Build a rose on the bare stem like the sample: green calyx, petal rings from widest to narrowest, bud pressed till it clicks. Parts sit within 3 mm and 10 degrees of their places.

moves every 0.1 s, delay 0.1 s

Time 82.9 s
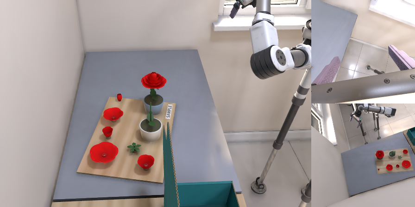C539 R594639580493582557583473548110e590635467

hold
B505499500
B517496500
B532492501
B544488501
B551486501
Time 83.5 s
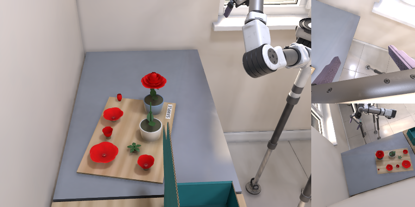C539 R582638582493582557583473549110e578635470

B551487500
B544489501
B531492501
B515496500
hold
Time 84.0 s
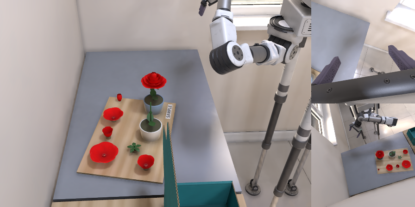C539 R561639588493582557583473549110e558635475

hold
hold
hold
hold
hold
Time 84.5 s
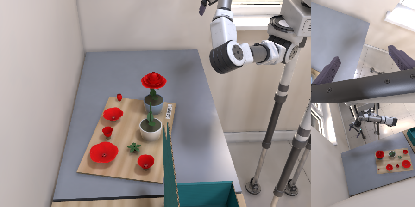C539 R563639587493582557583473549110e559635475

hold
R497501500500499499500
R487502499500495498500
R471504496499490496500
R453509492498483493500
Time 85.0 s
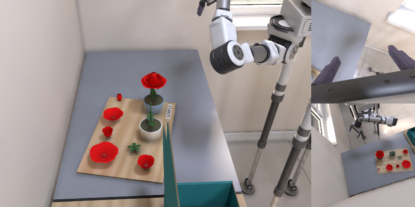C539 R557639587491582556578471555110e559635474

R435515484497477491500e510496490
R420523472496471489500e513495487
R410533455495465489500e516496485
R404543435494460489500e518496484
R406550414492457490500e519496484
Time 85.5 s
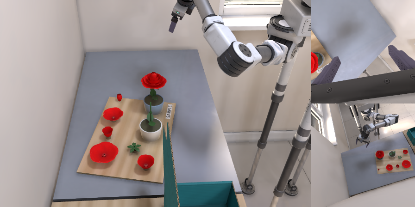C539 R514654567481589542530465589110e566633468

R415555393489456491500e520495484
R431557376487457492500e521496484
R450555367487459494500e521496485
R470549367486462495500e520496487
R487539376486467496500e518496489
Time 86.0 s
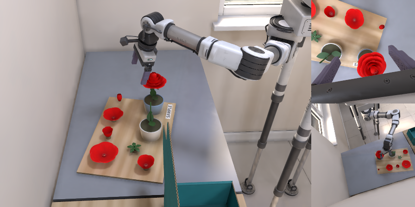C539 R481683503477597504455485588110e576632460

R499529394488473497500e515496491
R505520418490479498500e511496494
R506512447493487498500
R504505474496494499500
hold
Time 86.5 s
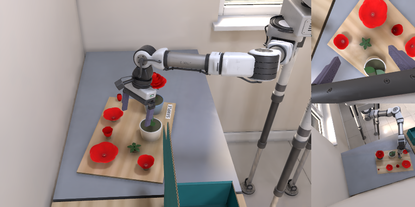C539 R483693465483597483428500570110e582631457

hold
hold
R500502501500500500463
R499512501
R498524501
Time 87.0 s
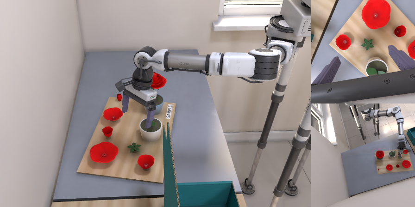C539 R483694465483597483428500569110e581632457

R497537501500501500500
R496546502
R496551502500501500500
R497550502
R497542501500501501500
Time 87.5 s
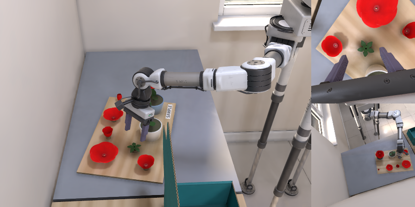C539 R481718466483597483429500570073e578644456

R498533500500501501500
R499525500
R499519500
R500515500
R500512500
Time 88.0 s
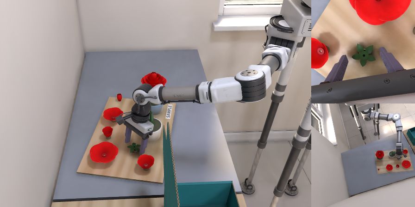C539 R480732466483597483429500571073e576651456

R500506500
hold
R500500500
R500500500500500500477
hold
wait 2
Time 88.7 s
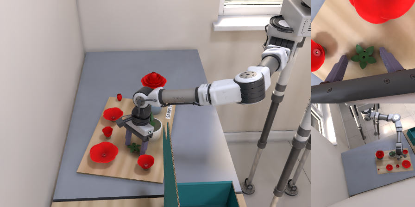C539 R480733466483597483429500571065e576652456

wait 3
R499500501500500500497
hold
hold
R499493502
R500485502
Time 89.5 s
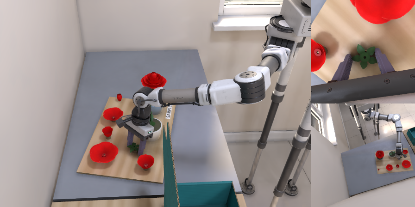C539 R480733466483597483429500571052e576651456

R502475504
R505467505
R509455509
R513444513
R515438515
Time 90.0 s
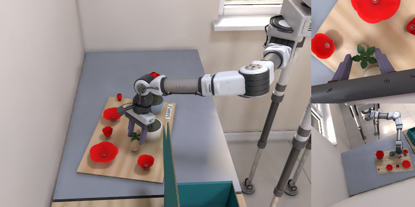C539 R483715469482597483429500571052e580639455

R516438516
R519441521e515472501
R523447526e515484498
R530469532e515493495
R534493536e511507492
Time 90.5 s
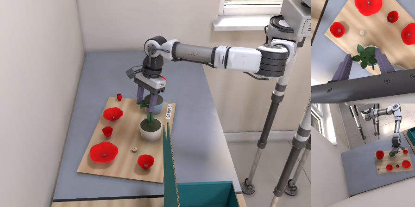C539 R494685481482597483430500571052e589626455

R529507531e507512492
R519511521
R509508510
R503504503
hold
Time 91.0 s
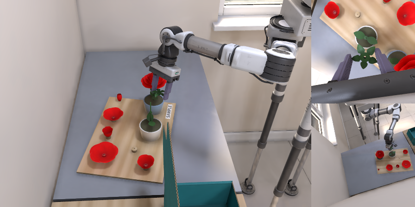C539 R505687493483597483430500571052e591630453

hold
R495500497
R490501495
R485503492
R483505490
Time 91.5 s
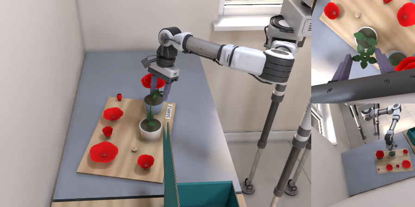C539 R502688491483597483429500571052e589631453

R486506492
R491506494
R495506497
R498507499
R500508500
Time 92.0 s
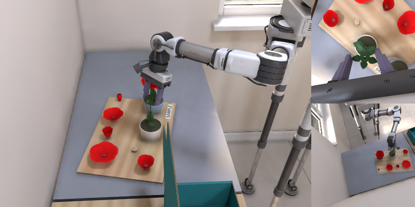C539 R496691488483597483429500571052e586633454

R500509501
R500513500
R500518500
R500522501
R500522501
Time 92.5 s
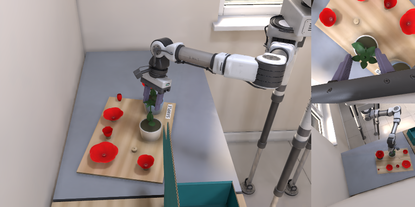C539 R496698488483597483429500571052e585637453

R500517501
R500512500
R500506501
hold
hold
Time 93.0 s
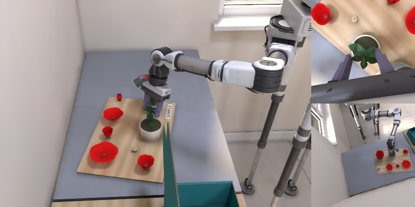C539 R496705488483597483429500571052e585639453

R500501500
R500501500500500500512
R500500500
hold
hold
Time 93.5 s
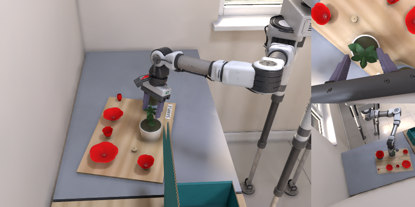C539 R496705488483597483430500571064e585639453

hold
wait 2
R500491500
R498484498500500501511
R487484490499502504500
R473490481498504507528
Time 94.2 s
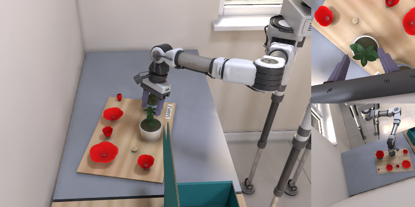C539 R494700486480596483430499572072e585637453

R460502472497505510500
R452514466497505512524
R450521464496506513500
R451524465496506514500
R455527468496506514500
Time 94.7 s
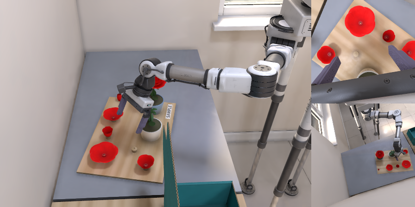C539 R470707469459589480439489579110e581647454

R461529472496506513500
R471524481497504510500
R482518488498503507500
R491509494
hold
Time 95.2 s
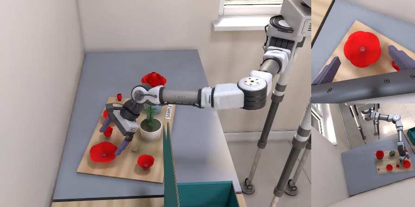C539 R457717459445581479447484583110e578657455

hold
hold
R496508497
R492516495500501500500
R490521496
R489522496
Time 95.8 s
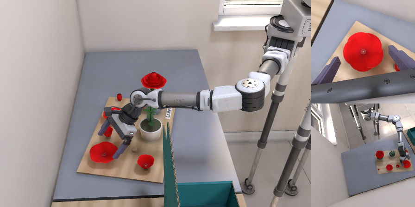C539 R455722458444581480447484584110e575661456

R488520497
R490517497
R494510498
hold
hold
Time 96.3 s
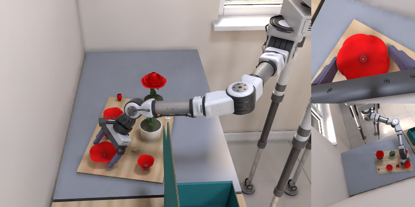C539 R450730456444581480447484584110e571665459

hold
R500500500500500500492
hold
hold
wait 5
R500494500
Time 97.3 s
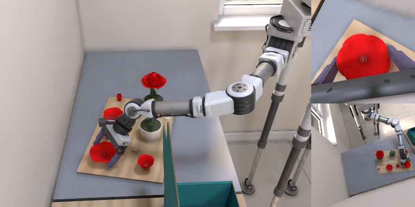C539 R450730456444580480447484584107e571665459

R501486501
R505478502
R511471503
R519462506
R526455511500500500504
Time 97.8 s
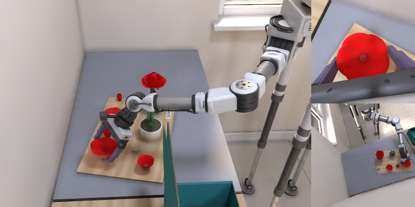C539 R453719457444580480447484584108e576658456

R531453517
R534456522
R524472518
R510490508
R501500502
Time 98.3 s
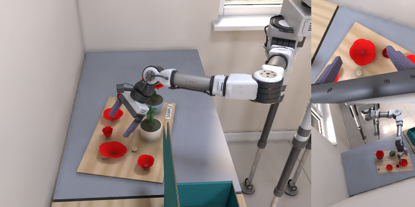C539 R467699466444580479447484584102e587646451

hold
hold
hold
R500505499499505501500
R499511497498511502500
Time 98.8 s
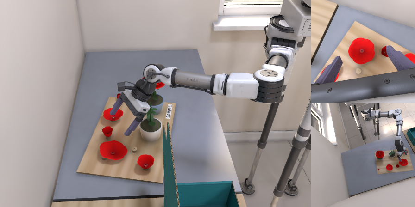C539 R467699466444580480448485584102e587647450

R499518495497518502500
R499522495497523503508
R500524494497525504500
R500525494497526504500
R500525494496525504500
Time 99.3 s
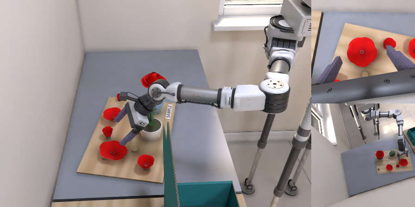C539 R467710463435576499484488598102e594658447

R500523495496523503500
R500517496497518502500
R500511498498513502500
hold
R500501500
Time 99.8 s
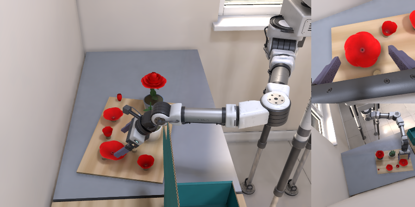C539 R467720461434574517517493598110e596667447

hold
R500500500
R499502500
R495508501499500499500
R490515502
R486519503499500499500
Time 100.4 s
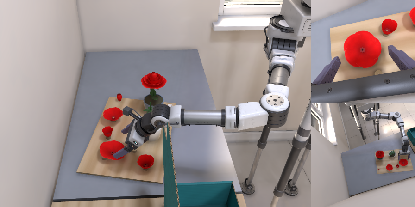C539 R465722461435574516517494598110e593669448

R486521504
R487520504
R489516503
R493509502
hold
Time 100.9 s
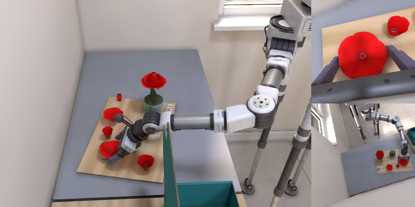C539 R459732463435575516517494598110e586673452

hold
hold
hold
R500500500500500500492
hold
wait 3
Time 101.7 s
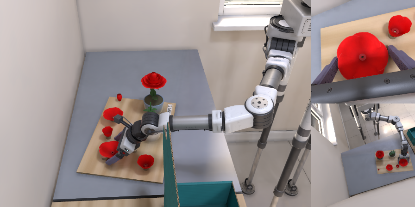C539 R459732463435575516517494598106e586673452

hold
hold
hold
R500500500500500500510
hold
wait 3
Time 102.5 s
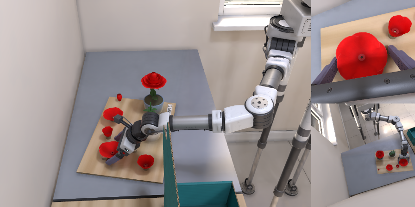C539 R459732463435575516517494598110e586673452

hold
R499501500498501498500
R498502500495501497500
R498502501494501496500
R499502500495501496500
hold
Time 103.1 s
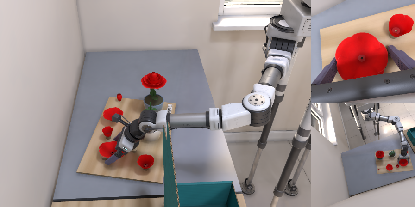C539 R458732463439578512519500598110e583670453

R499500500499500500500
hold
hold
R500500500500500500492
hold
hold
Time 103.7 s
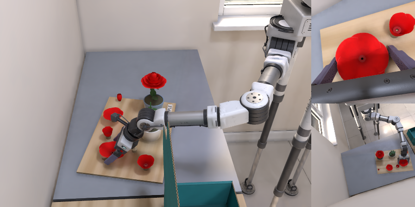C539 R458733463440579510519501598110e582670453

hold
hold
hold
R505490501
R510477501
R516463501
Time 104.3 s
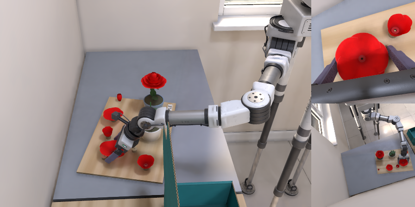C539 R460728463440579510519501598106e585667451

R521454503501500499500
R526450510502498498500
R529450517503497497500
R531454524504496495500
R533456529506495495500
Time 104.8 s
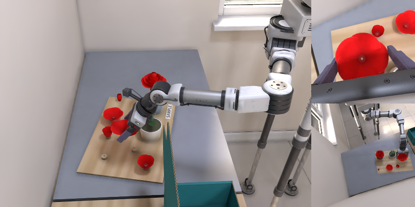C539 R474703470442581511514497599106e597650446

R533458531506494495500
R533461530506494494500
R533472530506495494500
R531485529505496495500
R522499521503497497500
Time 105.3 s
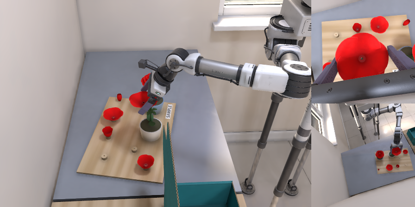C539 R491686487448585514504486599106e606637446

R512508512
R504508505501500499500
hold
R500500500501500500500
R500500500
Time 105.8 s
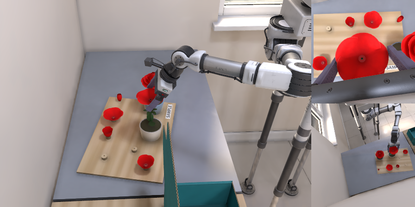C539 R494688490450585515502484599106e607637445

R500501500
R500504500
R500508500
R500512501
R500515501
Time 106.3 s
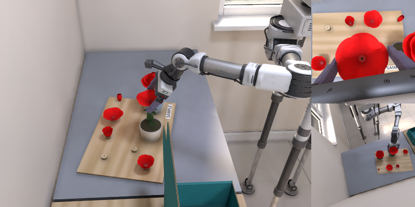C539 R494691490449585515502484599106e607638445

R500517500
R500517500
R500513500
R501509500
R500505500
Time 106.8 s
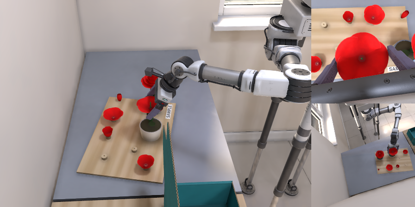C539 R494699490449585515502484599106e607642445

R500502500
hold
hold
R500500500500500500510
hold
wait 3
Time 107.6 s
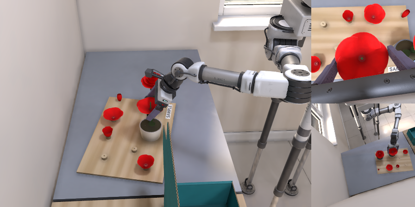C539 R494700490449585515502484599110e607642445

hold
hold
hold
R496491499
R492481498
R490476497
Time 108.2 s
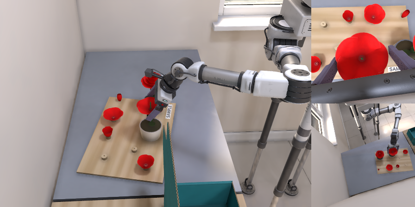C539 R493697489449585515502484599110e606640445

R488477497500500500495
R481484504499497499500
R473495515497495499500
R464509527496492498500
R457519535495490498495
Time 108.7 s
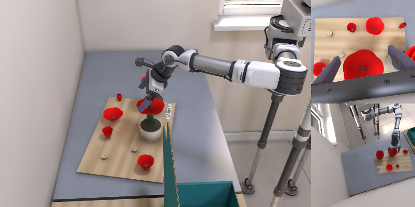C539 R483690493450586510497487599105e592635451

R454525539495489498500
R456528538495488498500
R464536531495487498500
R474544522494488498500
R486541511495491498500
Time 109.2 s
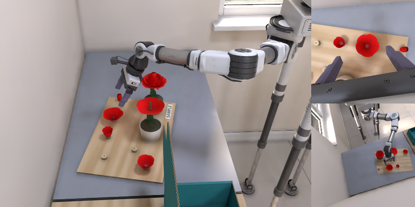C539 R461705511455589492475496597100e562638470

R495530503497494499500
R500516500
R501505500500499500500
hold
R500500500
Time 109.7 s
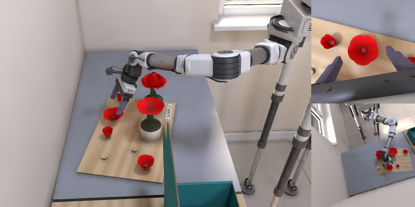C539 R459716513457589485468500595100e558642473

R499502499
R497509498
R495517497
R494520497
R495517497
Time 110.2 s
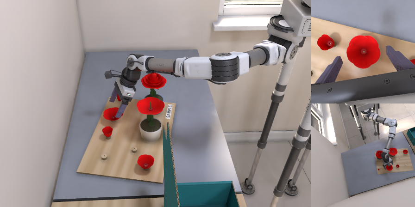C539 R457722512457589486468500595100e556646474

R496514498
R497511499
R498507499
hold
hold
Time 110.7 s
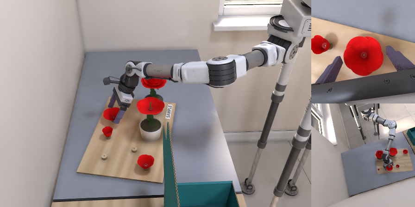C539 R455727511457589486468500595100e555649475

R500499500500500500483
hold
hold
hold
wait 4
R500494500
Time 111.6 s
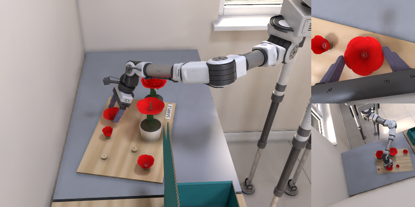C539 R455727511457589486468500595087e555649475

R500486500
R504478498
R508472495
R515464491
R521456487
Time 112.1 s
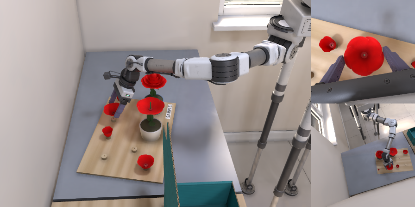C539 R458716510457589486468500595087e560641471

R525451485
R527449485
R529451484e532476482
R532454482e534487479
R539465478e538497475
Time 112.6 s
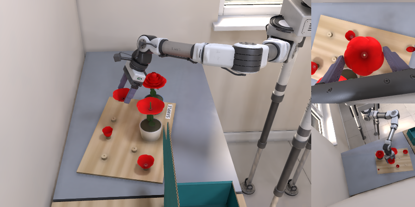C539 R472690502457589485468500595087e576628461

R545478474e544506471
R544490474e544507474
R538498478
R526506485
R514511492
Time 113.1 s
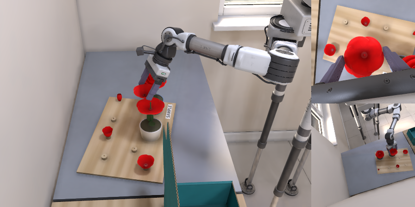C539 R494682490457589486468500595087e597630450

R505509497
hold
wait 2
R500500500
R500501500
R500504500
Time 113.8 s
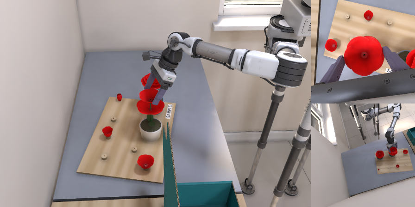C539 R496685488457589486468500595087e599631449

R500508500
R500510500
R500512500
R500514500
R500514500
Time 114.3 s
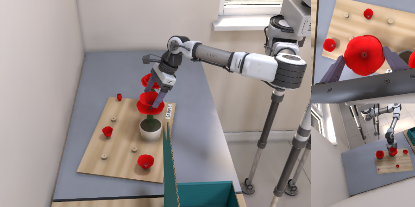C539 R496690488457589486468500595087e598633449

R500511500
R501508500
hold
R500501500
hold
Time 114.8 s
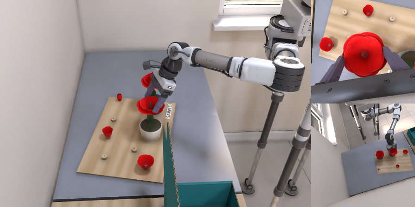C539 R496694488457589486468500595087e598635448

hold
R500500500500500500511
hold
hold
hold
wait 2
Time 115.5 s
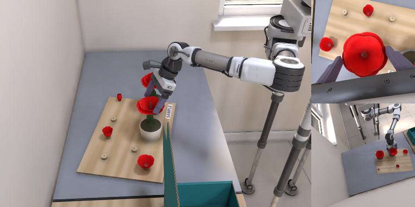C539 R496694488457589485468500595098e598635448

hold
hold
R500491500
R500482498500500500495
R504479487500499501500
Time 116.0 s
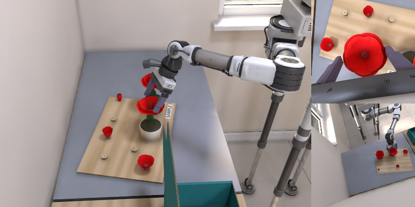C539 R496691488457589486468500595098e598633449

R508481473499498502487
R513488457499497503500
R515498447499496503479
R512511444499496504500
R506522448498496504500
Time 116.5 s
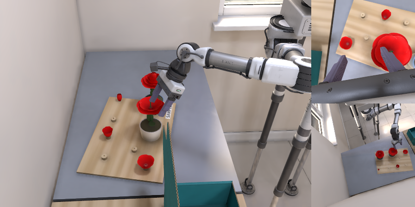C539 R502687465453586482463500593077e615635445

R496535458498495504500
R489545468498495504500
R485548477498496504500
R485544484498497503500
R488534489499498502500
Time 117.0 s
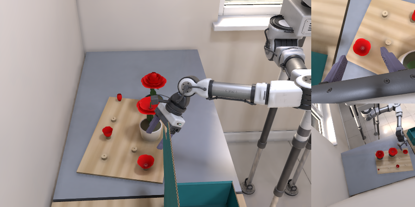C539 R497709449449583475456500590077e615649442

R492523493499499502500
R496512497
hold
hold
hold
hold
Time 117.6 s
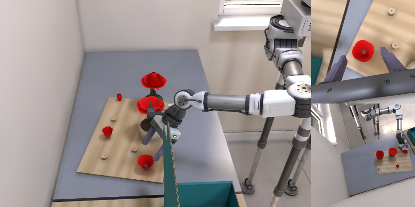C539 R495715447448581474455500589077e613653442

R497508497500499500500
R493516495
R492519495
R493516496
R494513497
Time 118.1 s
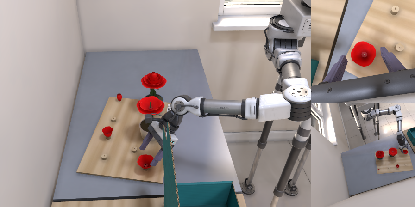C539 R492722445449582473454500589077e610658443

R495511498
R497507499
hold
hold
R501500499500500500484
R500500499
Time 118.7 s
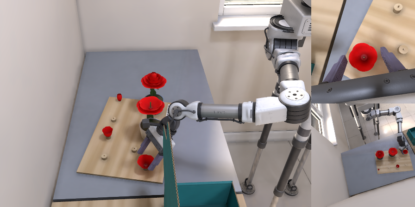C539 R491725444448581473454500589077e609660443

R500500500
hold
hold
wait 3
R500493500
R501486500
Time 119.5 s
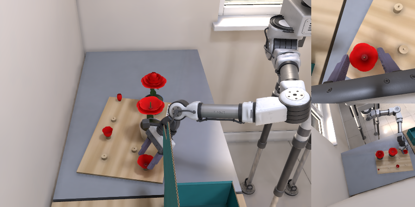C539 R491725444449582473454500589065e609659443

R504478502
R508472505
R513462510
R516454515e514470500
R512451524e508468502
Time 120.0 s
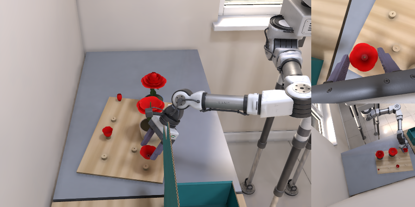C539 R495709447448581473454500589065e614649442

R505452532e500469504
R500454537
R498457540
R497466546
R496476552
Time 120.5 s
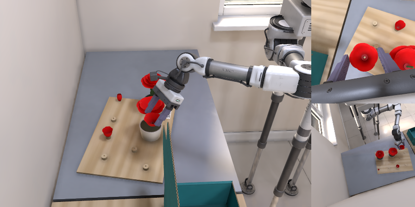C539 R497685466448581473454500589065e609634446

R496488551
R497497544
R498506529
R499510515
R500508506
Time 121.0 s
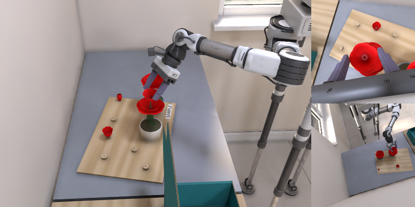C539 R495682488449582473454500589065e598630450

hold
hold
hold
R499501499
R499502499
R500505499
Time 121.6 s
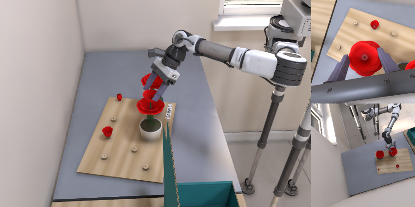C539 R495683488449582474454500589065e598631450

R500508500
R500511500
R500514500
R500514500
R500511501
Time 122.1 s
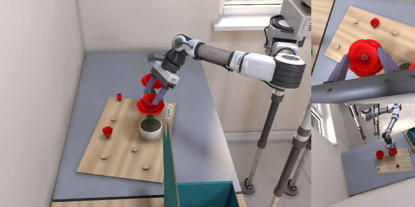C539 R495689488449582474454500589065e597634449

hold
hold
R500500500
hold
R500500500500500500510
R500500500500500500508
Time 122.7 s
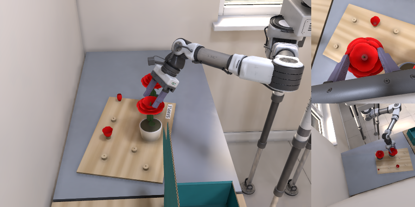C539 R495691488449582473454500589065e597634449

hold
hold
hold
hold
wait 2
R500491500
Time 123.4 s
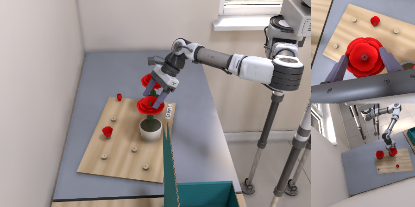C539 R495691488449582473454500589073e597634449

R498483500
R487484498500497500500
R473491497500494500493
R458503497501492499500
R450514496501490499489
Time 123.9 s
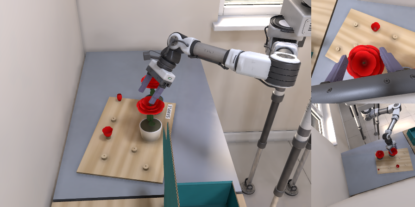C539 R487685487450582471449500586073e588633453

R447519496500489499500
R447520496500489500495
R449525496501488500500
R454530496501488500500
R466537497500489500500
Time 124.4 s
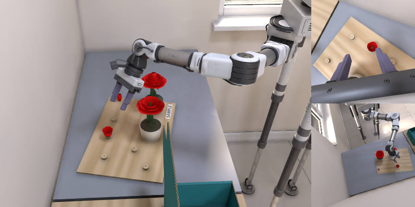C539 R460696485459584463432499574057e563642468

R479541498500490500500
R491535499500492500500
R497524499500495500500
R500511500
R500504500
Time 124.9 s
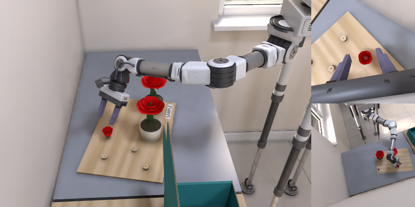C539 R452713484466584458422500563057e555651475

hold
hold
R501510500
R501520499500499500500
R501522499
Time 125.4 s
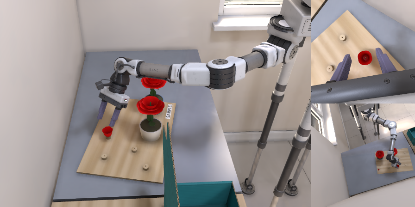C539 R452716484465584458422500563057e555653475

R500518500
R500515501
R500512501
R500507500
hold
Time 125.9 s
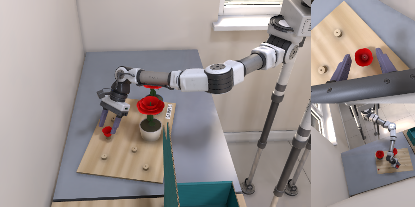C539 R452725484466584458422500562057e554657475

R500500500
R500500500500500500480
hold
hold
hold
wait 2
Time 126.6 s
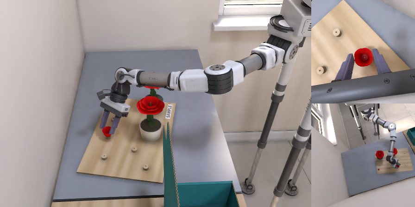C539 R452725484466584458422500563041e554657475

hold
hold
R500494500
R500486500
R500477500
R501470500
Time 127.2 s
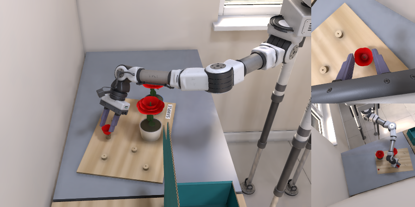C539 R452719484466584458422500562041e555654475

R503458500
R508449500
R520447501
R532451503
R540456503
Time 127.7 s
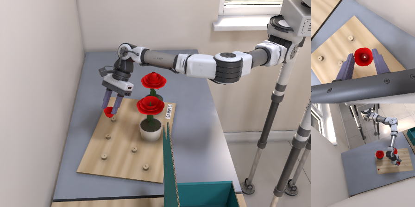C539 R460694485465584458422499563041e562640469

R545460503
R550470504
R554481505e537478480
R552491504
R546498504
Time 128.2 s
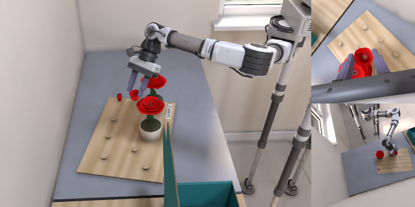C539 R486680487465584458422500563041e580628459

R531506503
R516512501
R506510501
hold
hold
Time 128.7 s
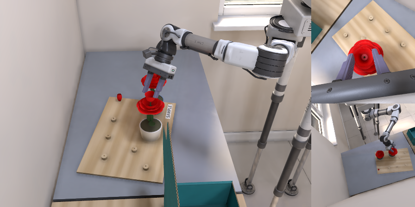C539 R495683488466584458422500563041e586628456

hold
R500501499
R500502499
R500505499
R500507500
R500509500
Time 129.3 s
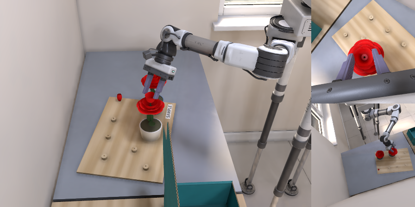C539 R495685488466584458422500563041e586628456

R500510500
R500509500
R500507500
R500504500
hold
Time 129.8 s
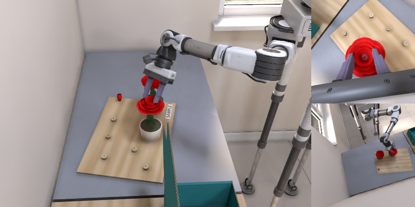C539 R495689488466584458422500563041e585630455

hold
R500500500500500500510
R500500500500500500507
hold
hold
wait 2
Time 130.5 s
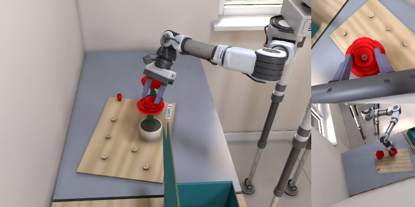C539 R495689488466584458422500563051e585630455

hold
hold
hold
hold
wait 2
R500492500
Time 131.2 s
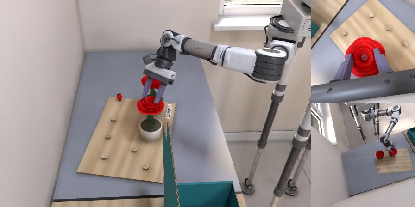C539 R495689488466584458422500563048e585630455

R498484503500501500500
R490483515500503501500
R480490529499505501494
R470502542499508500500
R464513551499509501500
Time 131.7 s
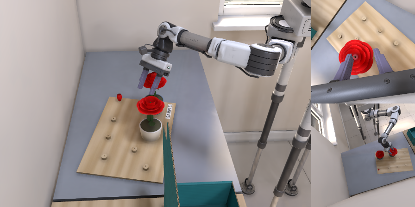C539 R487684499462583460427500568047e576628461

R462518554499510501500
R462518555500510501494
R462518555500510502500
R462519554499510502500
R463524552499511501500
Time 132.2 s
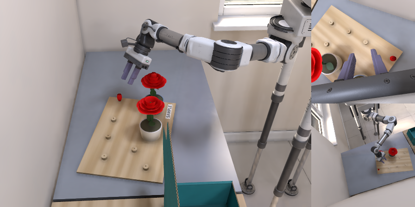C539 R467693528454582466440500580036e554636480

R466531549500512501500
R474541538500512502500
R483548525499510502500
R491542512500508502500
R497530504500506501500
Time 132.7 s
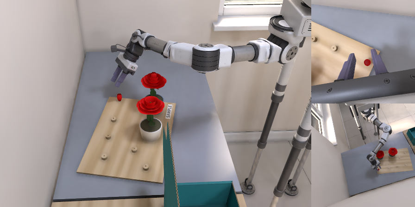C539 R454714546447581474456500590036e544649493

R500515500
R500505500
hold
hold
R504509498
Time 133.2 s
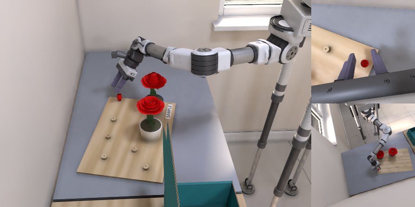C539 R454718546446581475458500591036e544651493

R507518498
R506521500
R505517502
R504515502
R503512501
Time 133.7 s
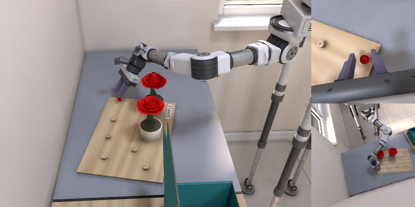C539 R457727546446581475458500591036e544655492

R502507501
hold
hold
R500500500500500500481
hold
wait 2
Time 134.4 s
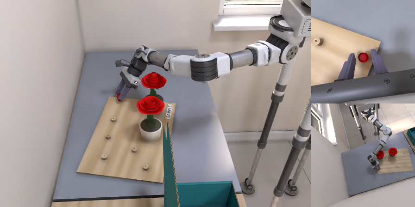C539 R458729546446581475458500591036e544656492

hold
hold
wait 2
R497488498500500500496
R493475496
R488463493
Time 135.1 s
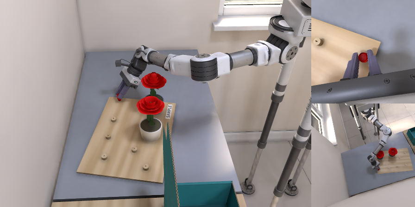C539 R457726545446581475458500591020e544654492

R485456491
R484450486
R488448479500499500500
R504455468
R521465460
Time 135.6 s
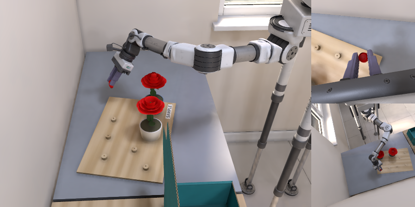C539 R450701537446581475458500591020e548642487

R532473455
R538479454
R540482453e544481458
R539482453
R539482454
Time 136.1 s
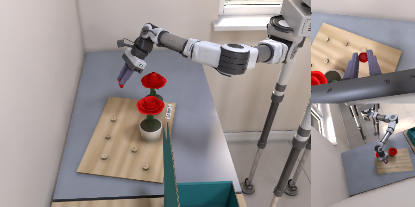C539 R469688513446580475458500591020e570632465

R539483455
R536483458
R532487463
R522496475
R512505486
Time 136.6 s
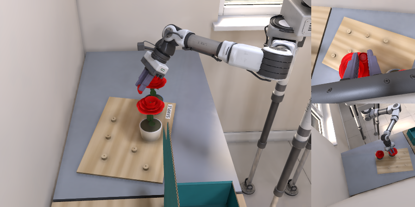C539 R488679492446581475458500591020e594628452

R504506494
hold
hold
hold
R505501499
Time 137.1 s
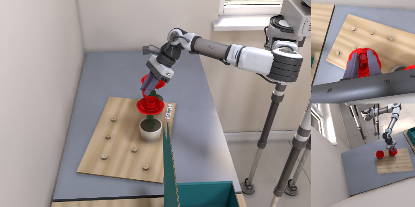C539 R490681489447581475458500591020e595629451

R510502498
R512503497
R510505498
R506507498
R502509499
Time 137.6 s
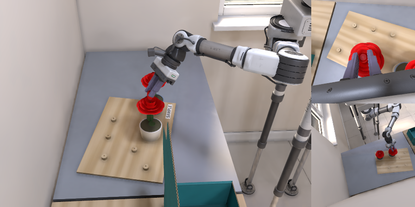C539 R495683488446581475458500591020e600629450

R500508500
R500507500
R500506500
R500505500
hold
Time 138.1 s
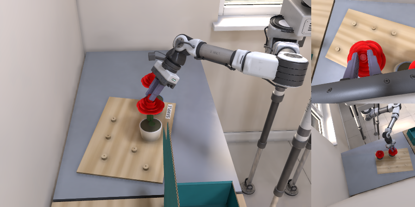C539 R495686488446581475458500591020e599631449

hold
hold
hold
R500501500500500500510
R500501500500500500507
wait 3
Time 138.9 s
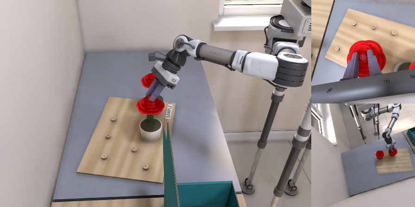C539 R495687488446581475458500591031e599631449

hold
hold
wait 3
R500492500
R500485500501500498500
R501485500504500492500
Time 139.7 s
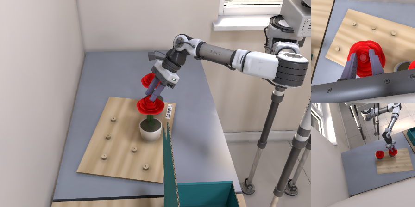C539 R495684488447581476458500591028e599630449

R501490500507500484473
R501495501509500479500
R502500501510500477500
R502503501510500477500
R502505501510500478500
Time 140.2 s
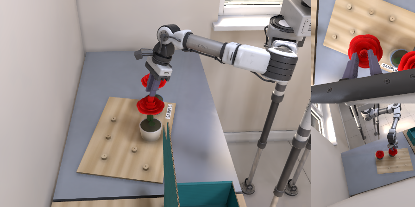C539 R496681488480598491458500591008e589629454

R502506501508500482500
R501506500506500487500
R501506500
R500505500501500498500
R500505500
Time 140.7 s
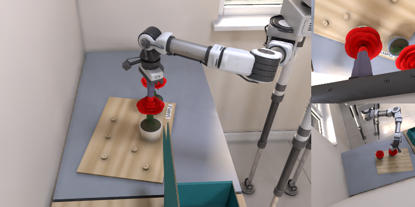C539 R496684489500600500458500591000e581632457

R500505500
R500505500
R500507499
R500508500
R500508500
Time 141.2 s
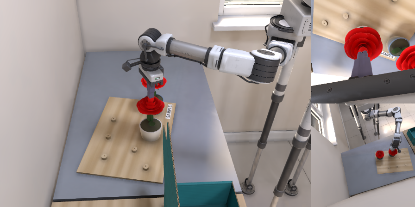C539 R496686489500600500458500591000e581633457

R500505500
hold
hold
R500496500
R500487500499500500540
R501478500498500504540
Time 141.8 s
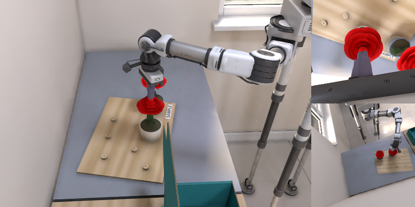C539 R496685489500600500458500591000e581632457

R504475501497500508540
R507478501494500513540
R509482502492500517540e530488490
R510482503491500520540e531500486
R510481503491500521540e530504486
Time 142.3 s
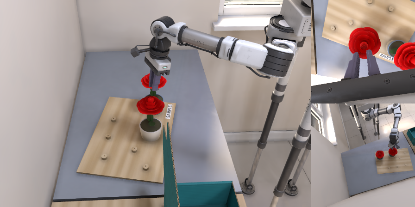C539 R499674490478597490458500591032e594626453

R509482502491500520540
R508484502492500518540
R507488502494500513540
R505492501497500508528
R502496500499500504500
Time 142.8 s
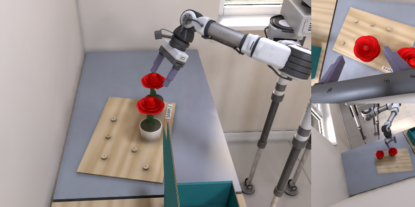C539 R504665491450583477458500591104e606624450

hold
hold
hold
hold
hold
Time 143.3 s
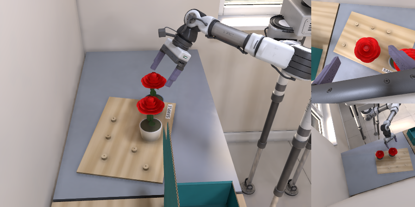C539 R504665491448582476458500591110e607624449

hold
hold
hold
hold
hold
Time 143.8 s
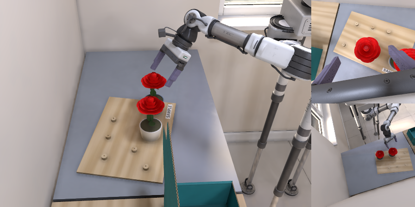C539 R504665491448582476458500591110e607624449

done
